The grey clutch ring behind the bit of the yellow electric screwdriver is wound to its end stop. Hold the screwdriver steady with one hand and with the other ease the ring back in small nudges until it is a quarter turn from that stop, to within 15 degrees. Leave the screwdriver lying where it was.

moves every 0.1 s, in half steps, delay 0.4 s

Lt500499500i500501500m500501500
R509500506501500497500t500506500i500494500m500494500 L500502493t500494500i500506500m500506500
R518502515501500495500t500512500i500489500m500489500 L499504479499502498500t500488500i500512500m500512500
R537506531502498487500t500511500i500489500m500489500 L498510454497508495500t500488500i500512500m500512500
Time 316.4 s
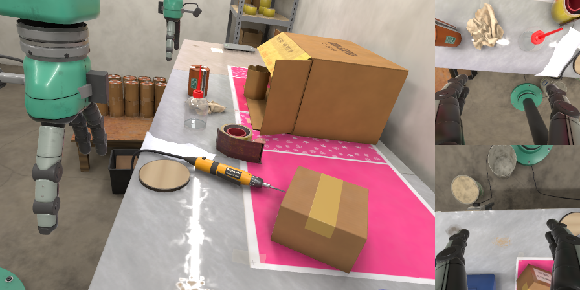C530 R463559324500600500496500600126t500425646i512574647m488574647e406463331 L473555486500600500504500400126t500575645i512426647m488426647e416463470

R559512551504496479500t500509499i500490499m500490499 L499516426498512492500t500490500i500511500m500511500
R573516566503496475500t500507500i500489500m500489500 L504522409497512490500t500493500i500511500m500511500
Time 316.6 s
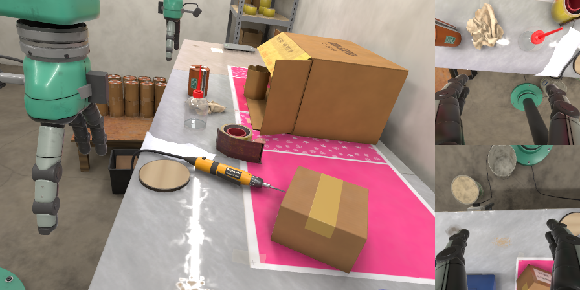C530 R464559324500600500496500600126t500425646i512573647m488573647e406463331 L473555486500600500504500400126t500574646i512427647m488427647e416463470

R577516570504496472500t500506500i500489500m500489500 L511522407497512490500t500495500i500511500m500511500
R576518568504496472500t500506500i500488500m500488500 L519522407496514489500t500495500i500511500m500511500
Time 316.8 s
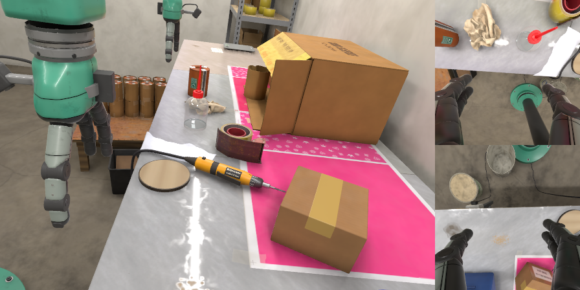C530 R466560327503600501496499600114t500434646i512565647m488565647e407463332 L473555483501600500503500400114t500566646i512435647m488435647e415463469

R578518567503496470500t500506500i500489500m500489500 L521524408496514489500t500494500i500511500m500511500
R576520568503496470500t500507500i500489500m500489500 L528524411496514489500t500493500i500511500m500511500
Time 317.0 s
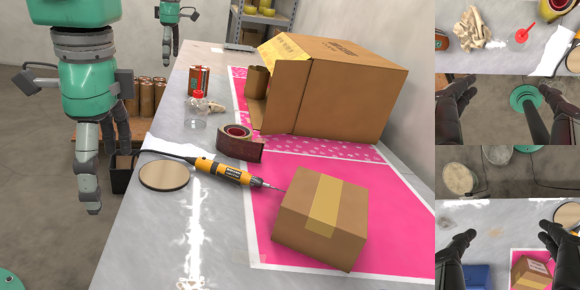C530 R473561333510599502494498600103t500439646i512559647m488559647e408465334 L473558474504600499498499400102t500560646i512441647m488441647e414462465

R575520569505496469500t500508500i500488500m500488500 L531526411497514490500t500492500i500512500m500512500
R576522568505496469500t500509500i500488500m500488500 L534528414498512489500t500491500i500505500m500505500
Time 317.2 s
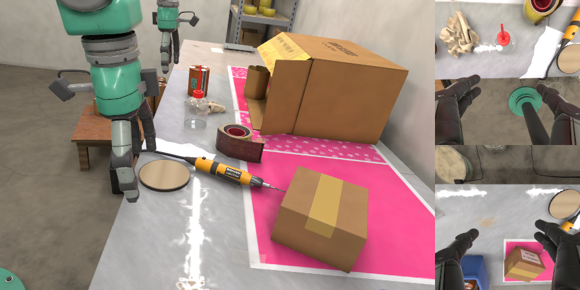C530 R482563340520598504493498600092t500443646i512552647m488552647e410467338 L475560464508600497493498400092t500557646i512448647m488448647e413461459

R575526569504496472500t500509500i500490500m500490500 L540530415497512488500t500491500i500505500m500505500
R574530568504496472500t500509500i500495500m500495500 L542534419497514488500t500491500i500504500m500504500
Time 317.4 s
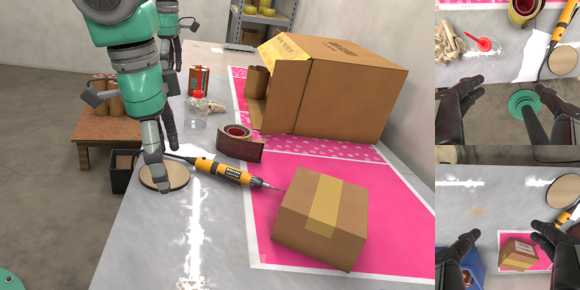C530 R491565347529596505491498600082t500446646i512546647m488546647e412471342 L477563454512599495488497401082t500554646i512455647m488455647e414462454

R575530567503496470500t500509500i500497500m500497500 L543536420497514488500t500491500
R574532565503496470500t500511500 L545540424497512488500t500497499i500504499m500504499
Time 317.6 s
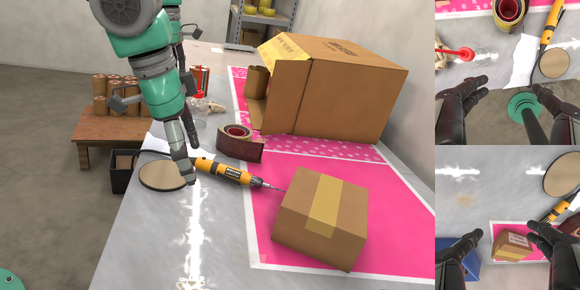C530 R499566354538592507489497599070t500451646i512539647m488539647e414474346 L481566444514599494483497402070t500549646i512461647m488461647e416464448

R574536565503496470500t500507499i500493499m500493499 L544544426497512488500t500488498i500511498m500511498
R573540563502496468500t500502500i500499500m500499500 L548548432499514487500t500498500i500502500m500502500
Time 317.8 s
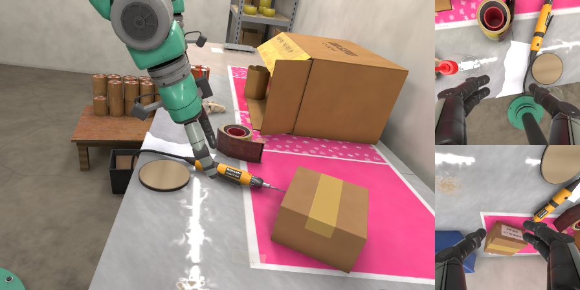C530 R507569362546588508488497599059t500456646i512533647m488533647e417479350 L485569435518598493478497402063t500543646i512463647m488463647e418467442

R569550561503498470500t500504499i500498499m500498499 L550552435499514487500t500499500i500498500m500498500
R565552557504496472500t500501500i500502500m500502500 L542560446498512489500i500495501m500495501
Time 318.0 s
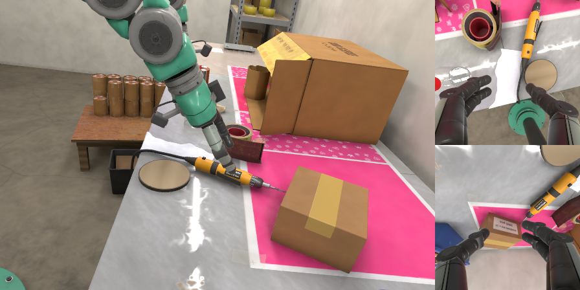C530 R515572369555583509486498599052t500462646i512532647m488532647e420485353 L490573427522597491473497404056t500538646i512465647m488465647e421470437

R553556545503496477500 L533562462498508489500
R536550529502498485500 L522552475499506491500
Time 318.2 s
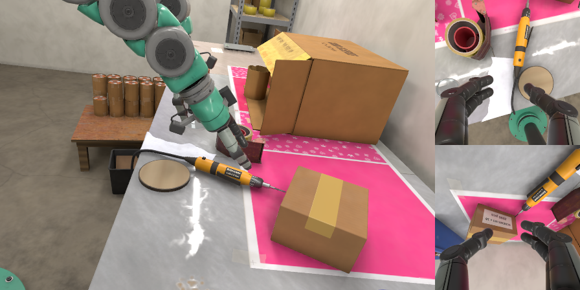C530 R524575376563577511485499599044t500467645i512529647m488529647e423492356 L495577419525596490469498405046t500534645i512471646m488471646e424475433

R520540514 L510540489i500499500m500499500
R509520504 L503522498499500498500
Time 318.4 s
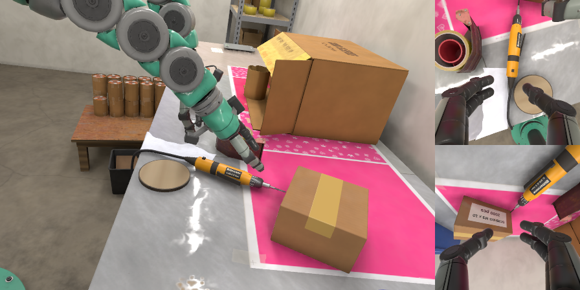C530 R531580382570571512484500599043t500468645i512529646m488529646e426501359 L500583412528595488464499407049t500534645i512469646m488469646e428480428

R503508501
hold
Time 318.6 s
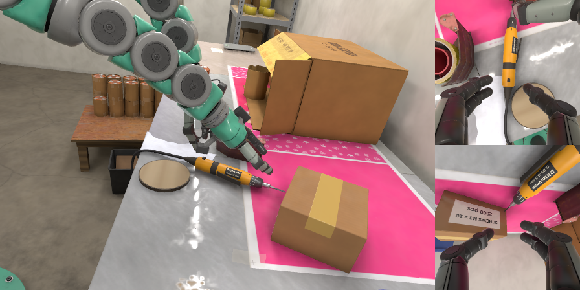C530 R536586386574566513483500598044t500468645i512530646m488530646e430510361 L504589409531594487462500408051t500535645i512467647m488467647e431486426

hold
R500502500 L502504499i500501500m500501500
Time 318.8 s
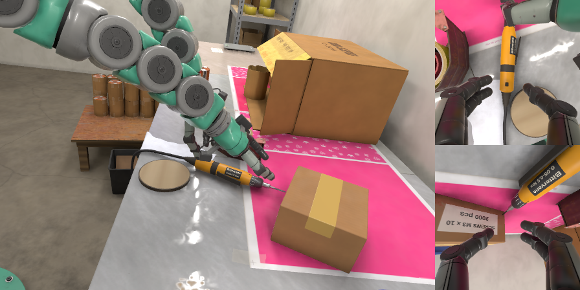C530 R538589387575565513483500599044t500468645i512530646m488530646e432515361 L504593408531594487461500408052t500535645i512466647m488466647e432489425

R505510501 L504518500t500498500i500502500m500502500
R508520502 L506534499t500493499i500506499m500506499
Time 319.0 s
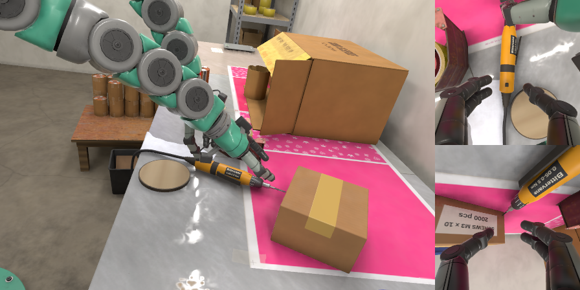C530 R538590387575564513483500598044t500468645i512530646m488530646e432516361 L504593408531594487461500408052t500535645i512466647m488466647e433490425

R508522502 L504540500t500498500i500502500m500502500
R507520500 L504534500
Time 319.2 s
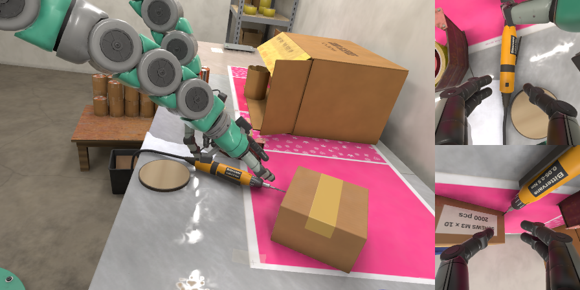C530 R538590387575564514483500598044t500468645i512530646m488530646e432516361 L504593408532594487461500408052t500535645i512466647m488466647e432490425

R504514500 L502526499i500498500m500498500
R502508499 L500516500
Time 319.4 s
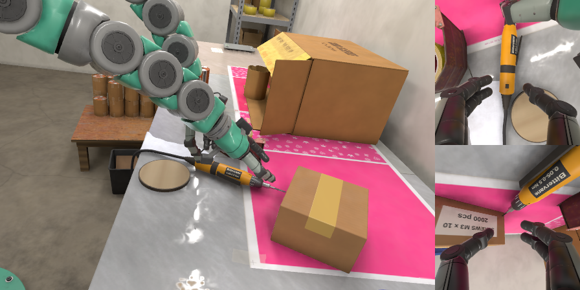C530 R539591388575564513483500598044t500468645i512530646m488530646e432517361 L505596408531594487461500408050t500534645i512467647m488467647e433491425

L500508500i500499500m500499500
hold
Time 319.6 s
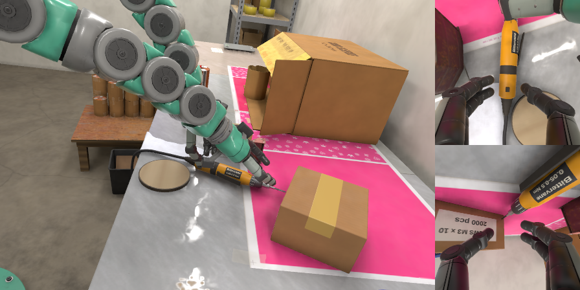C530 R540594388575564513483500598044t500468645i512530646m488530646e433520361 L506600408532594487461500408045t500531645i512470646m488470646e435494425

R500500500 Lt500498500i500502500m500502500
Lt500492500i500508500m500508500
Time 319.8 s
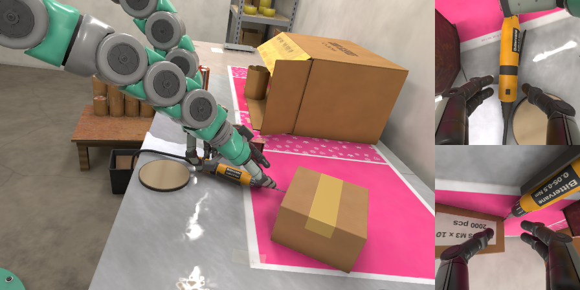C530 R540595388575564514483500598044t500468645i512530646m488530646e434521361 L506602407531594487461500408047t500532645i512469646m488469646e436496424

Lt500488500i500512500m500512500
Lt500488500i500512500m500512500
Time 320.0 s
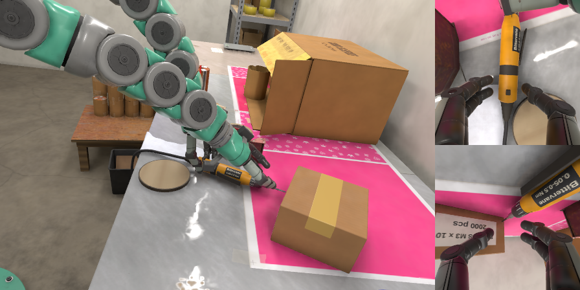C530 R540595388575564514483500598044t500468645i512530646m488530646e434522361 L506603407532594487461500408047t500533645i512468646m488468646e436497424

Lt500495500i500504500m500504500
Lt500491496i500504498m500506497
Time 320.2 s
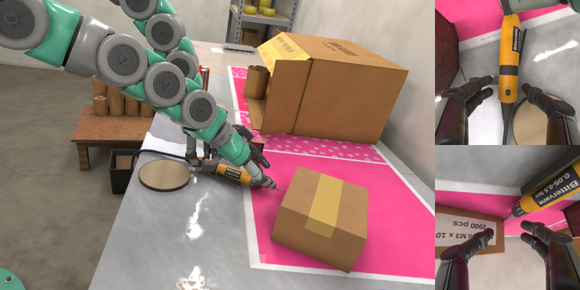C530 R540595388575564514483500598044t500468645i512530646m488530646e434522361 L506603407532594487461500408046t500532645i512469646m488469646e436497424

Lt500480491i500512495m500515494
Lt500473487i500518493m500521492
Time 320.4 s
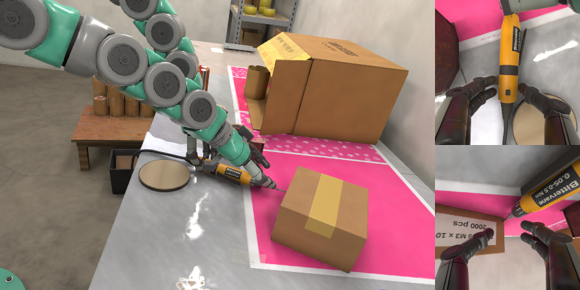C530 R540595388575564513483500598044t500468645i512530646m488530646e434522361 L506603407532594487461500408032t500525646i512476646m488476647e436497424

Li500518493
Lt500473488i500520493m500523492
hold
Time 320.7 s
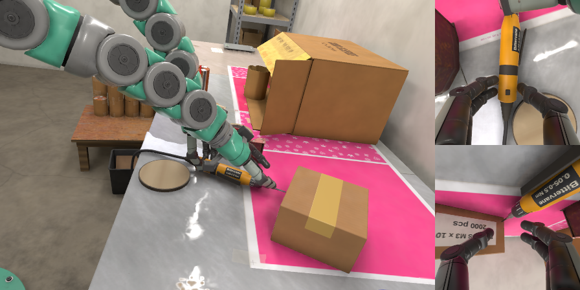C530 R540595388575564513483500598044t500468645i512530646m488530646e434522361 L506603407532594486461500408030t500524646i512478647m488476647e436497424

Lm500524492
hold
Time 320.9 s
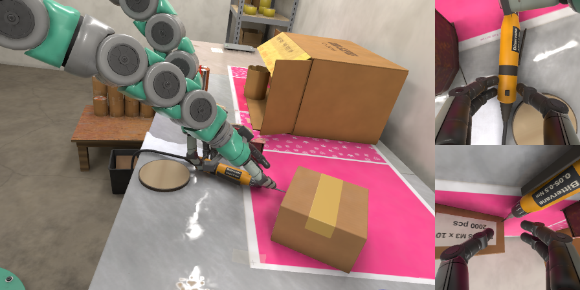C530 R540595388575564513483500598044t500468645i512530646m488530646e434522361 L506603407532594486461500408028t500522645i512478646m488476646e436497424

R500504500
R499518498
R498532497500502500500
R500526500
R500518504
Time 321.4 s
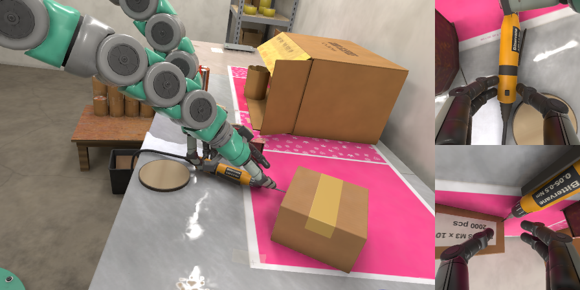C530 R540595388575564513483500598044t500468645i512530646m488530646e434522361 L506603407532594487461500408027t500522644i512479646m488476646e436497424

R500516504
R500512504
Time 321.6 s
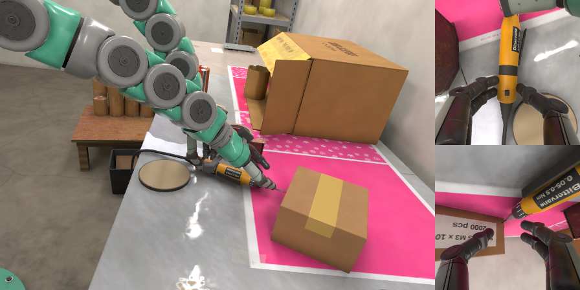C530 R540597388575564513483500598044t500468645i512530646m488530646e434523361 L506603407532594487461500408027t500522644i512479646m488476646e436497424

R500496504i500497500
R500478504
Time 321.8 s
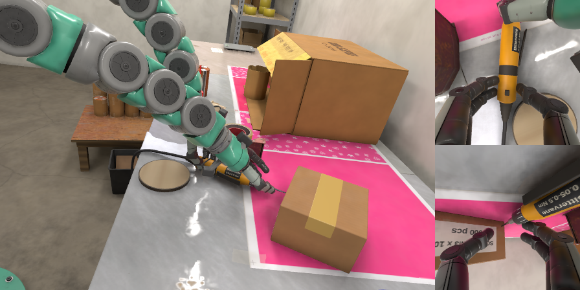C530 R541599388576564513483499599045t500468645i512532646m488530646e435524362 L506603407532594487461500408027t500522644i512479646m488476646e436497424

R498476497i500496500
R495490491i500499500
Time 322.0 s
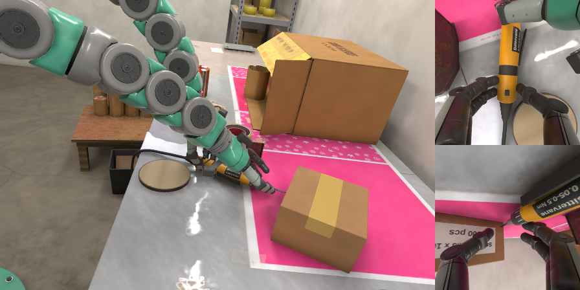C530 R541599389576564513484499599046t500468645i512532646m488530646e435525362 L506603407532594487461500408027t500522644i512479646m488476646e436497424

R495512491
R497526495i500501500
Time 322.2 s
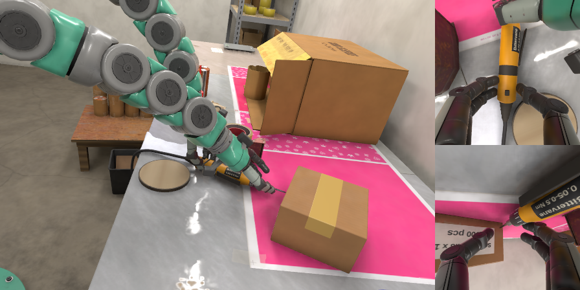C530 R541599389576564513484499599046t500468645i512532647m488530646e435525362 L506603407532594487461500408027t500522644i512479646m488476646e436497424

R500522500
R502518503
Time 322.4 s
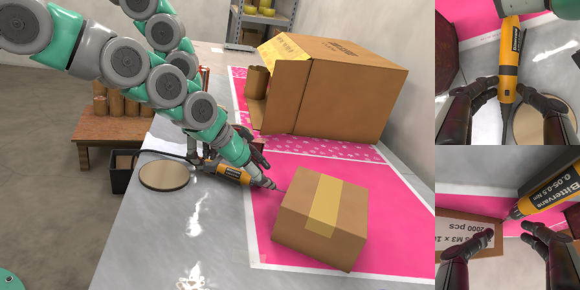C530 R541596389575564513484500599044t500468645i512530646m488530646e434523362 L506603407532594487461500408027t500522644i512479646m488476646e436497424

R501516506
R500512504
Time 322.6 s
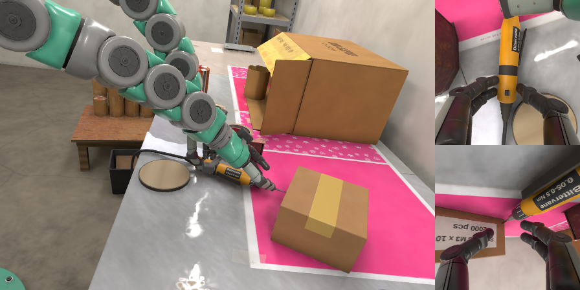C530 R540597388576564513484500599044t500468645i512529646m488530646e434523362 L506603407532594487461500408027t500522644i512479646m488476646e436497424

R500494504
R502478503i500497500
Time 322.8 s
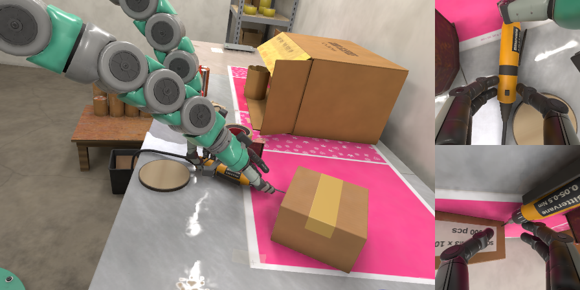C530 R540599388576564513483499599045t500468645i512532646m488530646e434524362 L506603408532594487461500408027t500522644i512479646m488476646e436497424

R502478503
Ri500499500
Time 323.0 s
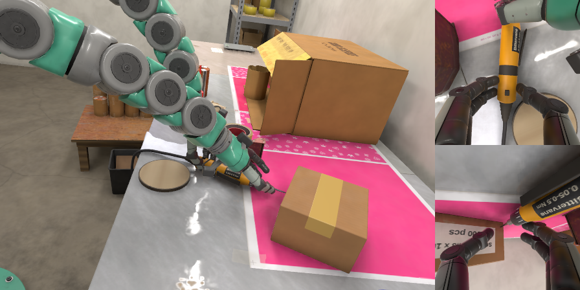C530 R541599389576564513484499599045t500468645i512532646m488530646e435525362 L506603407532594487461500408027t500522644i512479646m488476646e436497424

hold
R500500500
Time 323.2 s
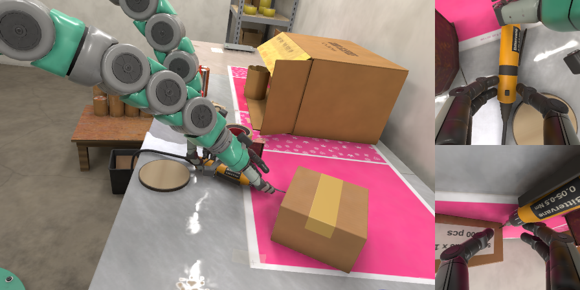C530 R541599389576564513484499599045t500468645i512532647m488530646e435525363 L506603407532594487461500408027t500522644i512479646m488476646e436497424

hold
R496498493
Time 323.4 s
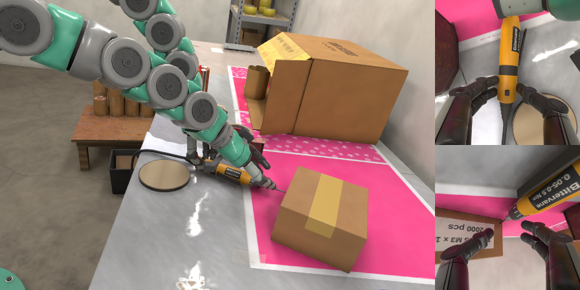C530 R541597389575564513484500599044t500468645i512530647m488530646e435524363 L506603407532594487461500408027t500522644i512479646m488476646e436497424

R494496487
R494508487
R498520492
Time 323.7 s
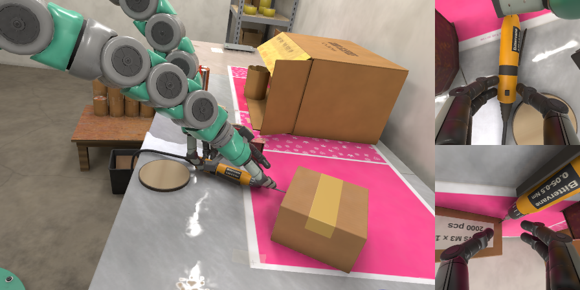C530 R541596389575564513484500599044t500468645i512530647m488530646e434523363 L506603407532594487461500408027t500522644i512479646m488476646e436497424

R499518498
R502512503
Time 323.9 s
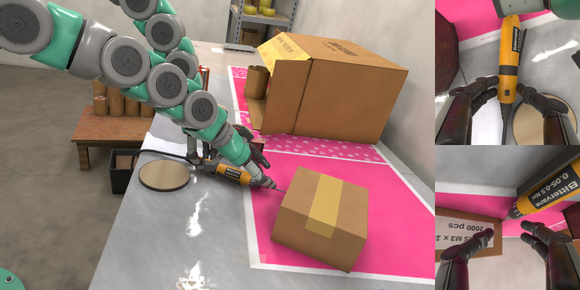C530 R541596389575564513483500599044t500468645i512530647m488530646e434523363 L506603407532594486461500408027t500522644i512479646m488476646e436497424

R501514506i500499500
R501512506
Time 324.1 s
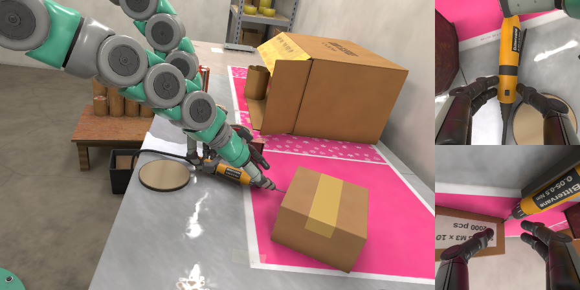C530 R540597388576564513483500599044t500468645i512530647m488530646e434522362 L506603407532594486461500408027t500522644i512479646m488476646e436497424

R503500510 Lt500474489m500524491
R506488513i500500501
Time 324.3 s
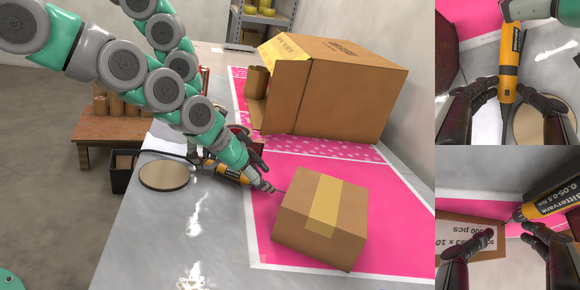C530 R540598388576564513483499599045t500468645i512531646m488530646e434523362 L506603407532594487461500408027t500522644i512479646m488476646e436497424

R504488511
hold
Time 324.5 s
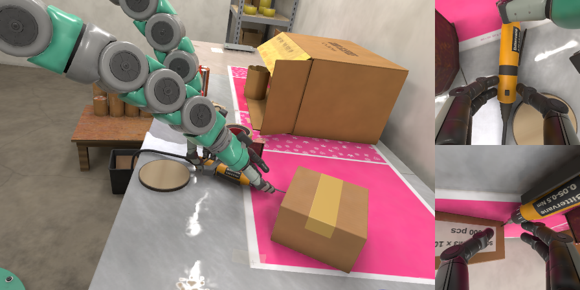C530 R540599388576564513483499599045t500468645i512531646m488530646e434524362 L506603407532594487461500408027t500522644i512479646m488476646e436497424

hold
hold
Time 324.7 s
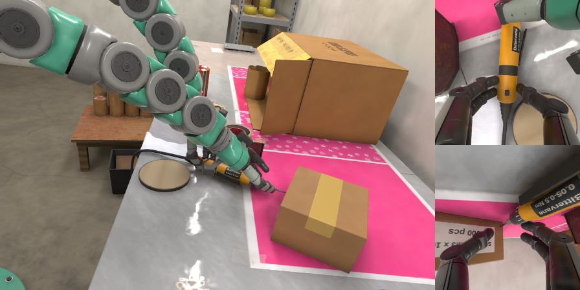C530 R541599389575564513484499599045t500468645i512531646m488530646e435525362 L506603407532594487461500408027t500522645i512479646m488476646e436497424

Lt500486495i500510497m500513496
Lt500501500i500501500m500501500
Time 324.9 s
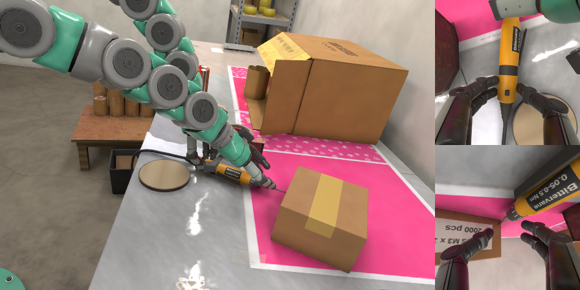C530 R541597390575564513484500599045t500468645i512531647m488530646e435525363 L506603407532594487461500408027t500522645i512479646m488476646e436497424

Li500499500m500499500
Lt500501500i500498500m500498500
Lt500501500i500498500m500498500
Lt500502500i500497500m500497500
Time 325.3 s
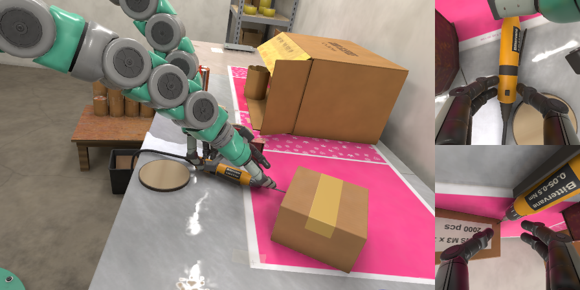C530 R541597391575564513483500599045t500468645i512531647m488530646e435525363 L506603407532594487461500408029t500523645i512479646m488476647e436497424

Lt500507500i500493500m500494500
Lt500507500m500496500
Lt500505500m500497500
hold
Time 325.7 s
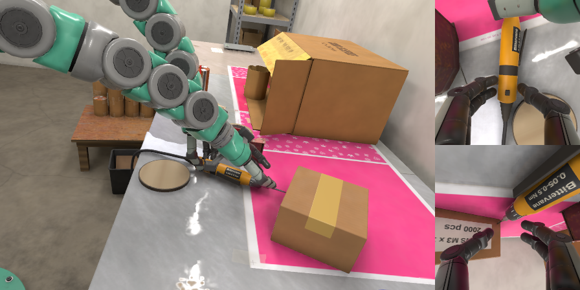C530 R541597391575564513483500599045t500468645i512531647m488530646e435525363 L506603407532594487461500408033t500525645i512476646m488474647e436497424

R499496498m500501500 L498496501t500503501i500496501m500496500
R496486498 L498486501m500497500
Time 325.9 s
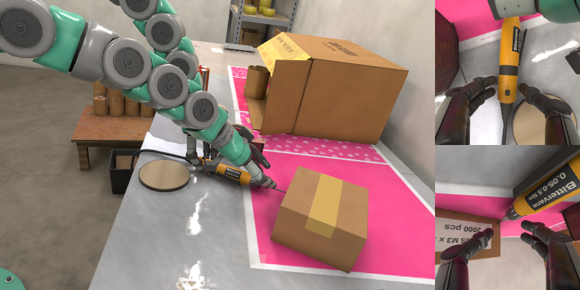C530 R541597391575564513483500599045t500468645i512531647m488530646e435525363 L506603407532594487461500408040t500529645i512473646m488471647e436497424

R492468498 L496468500t500503500i500497500
R485448498 L489448502
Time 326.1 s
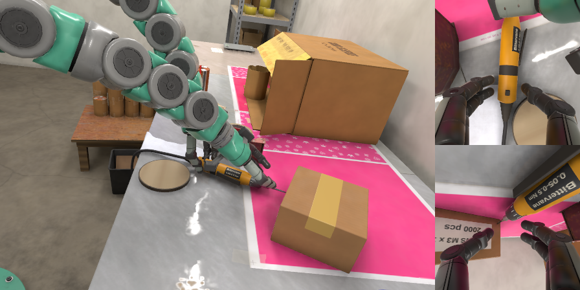C530 R541597391575564513483500599045t500468645i512531647m488530646e435525363 L506603407532594487461500408045t500532645i512470646m488469647e436497424

R479430496 L484428505
R475420494 L480414505i500499500
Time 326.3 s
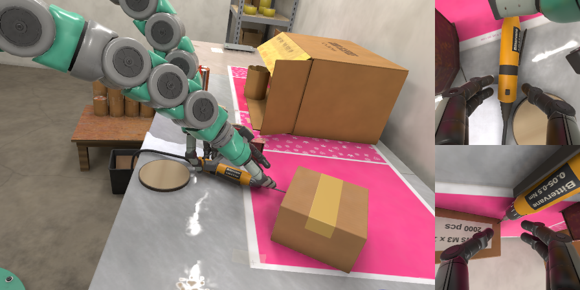C530 R541596390575564513484500599045t500468645i512531647m488530646e435524363 L506602408532594487461500408048t500533646i512469647m488468647e436497424

R473412493 L475410506
R470410493 L468410505
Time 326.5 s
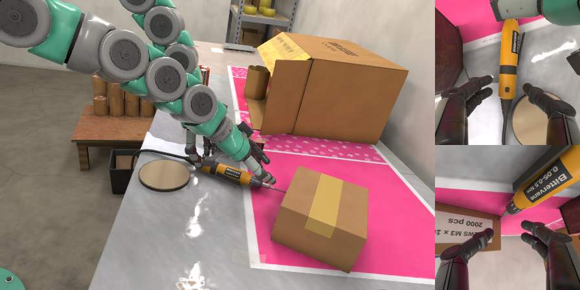C530 R540592390576564513483500599045t500468645i512531647m488531646e434521363 L505598408532594487461500408051t500535646i512467647m488467647e435494425

R473422493 L468420505
R481442495 L472446503
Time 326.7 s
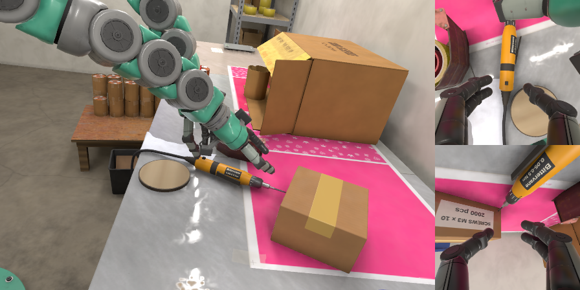C530 R537585390576564513483500599045t500468645i512531647m488531646e431514364 L503590408532594486461500408052t500535645i512467646m488467647e432489425

R489466497 L482470501
R495486499 L494486501
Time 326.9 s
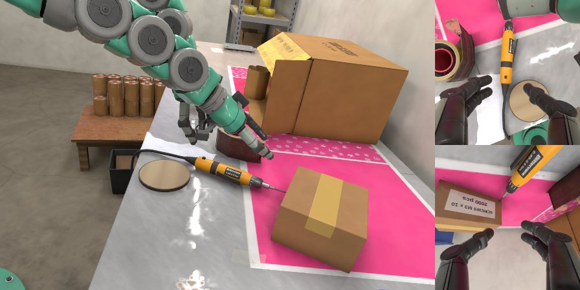C530 R534575389576564513483500599045t500468645i512531647m488531646e427506364 L500581409532594486461500408052t500535645i512466647m488467647e427481426

hold
R499502498
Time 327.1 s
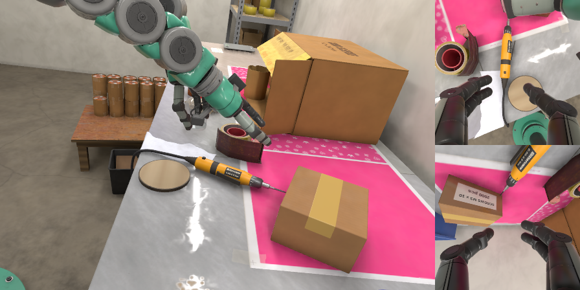C530 R532568388576564513483500599045t500468645i512531647m488531646e424498364 L496573409532594486461500408052t500535645i512466647m488467647e422474426

hold
hold
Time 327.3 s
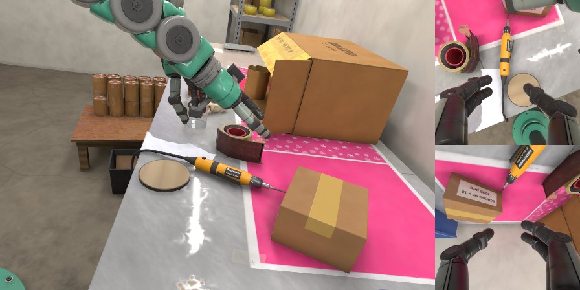C530 R531564388576564513483500599045t500468645i512531647m488531646e422494364 L495570409532594486461500408052t500535645i512466647m488467647e420471427

hold
hold
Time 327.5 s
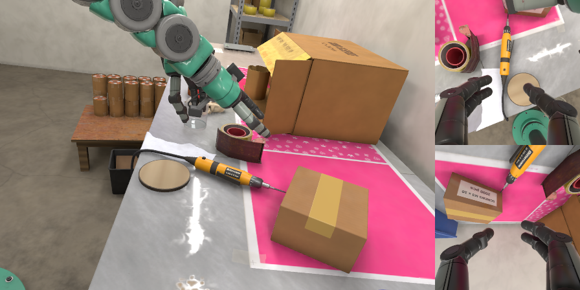C530 R530564388576564513483500599045t500468645i512531647m488531646e422494365 L495570409532594487461500408052t500535645i512466647m488467647e420471427

hold
hold
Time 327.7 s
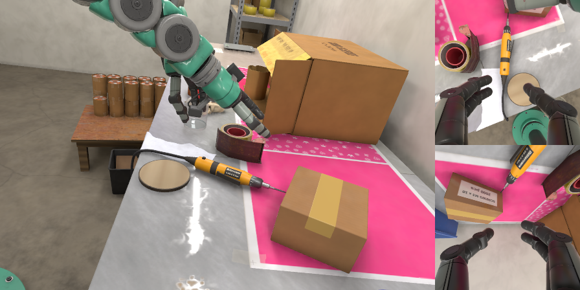C530 R530564388576564513483500599045t500468645i512531647m488531646e422494364 L495570409532594487461500408052t500535645i512466647m488467647e420471427

hold
hold
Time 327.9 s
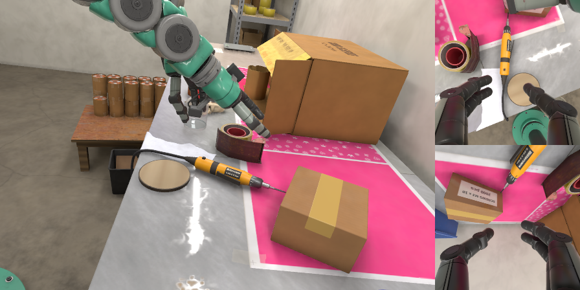C530 R530564388575564513483500599045t500468645i512531647m488531646e422494364 L495570409532594487461500408052t500535645i512466647m488467647e420471427

hold
hold
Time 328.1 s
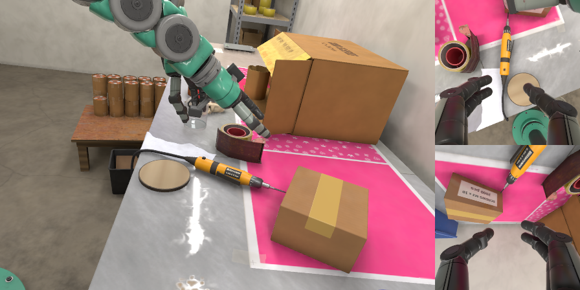C530 R530564388575564513483500599045t500468645i512531647m488531646e422494364 L495570409532594487461500408052t500535645i512466647m488467647e420471427

hold
hold
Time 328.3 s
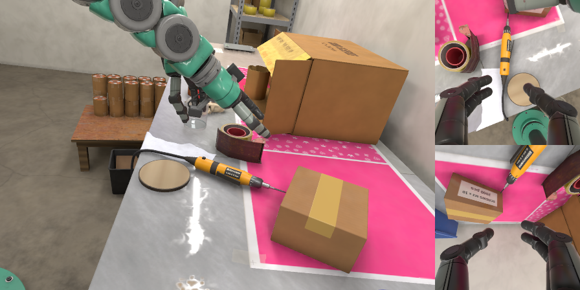C530 R530565388575564513483500599045t500468645i512531647m488531646e422494364 L495570409532594487461500408052t500535645i512466647m488467647e420471427

done
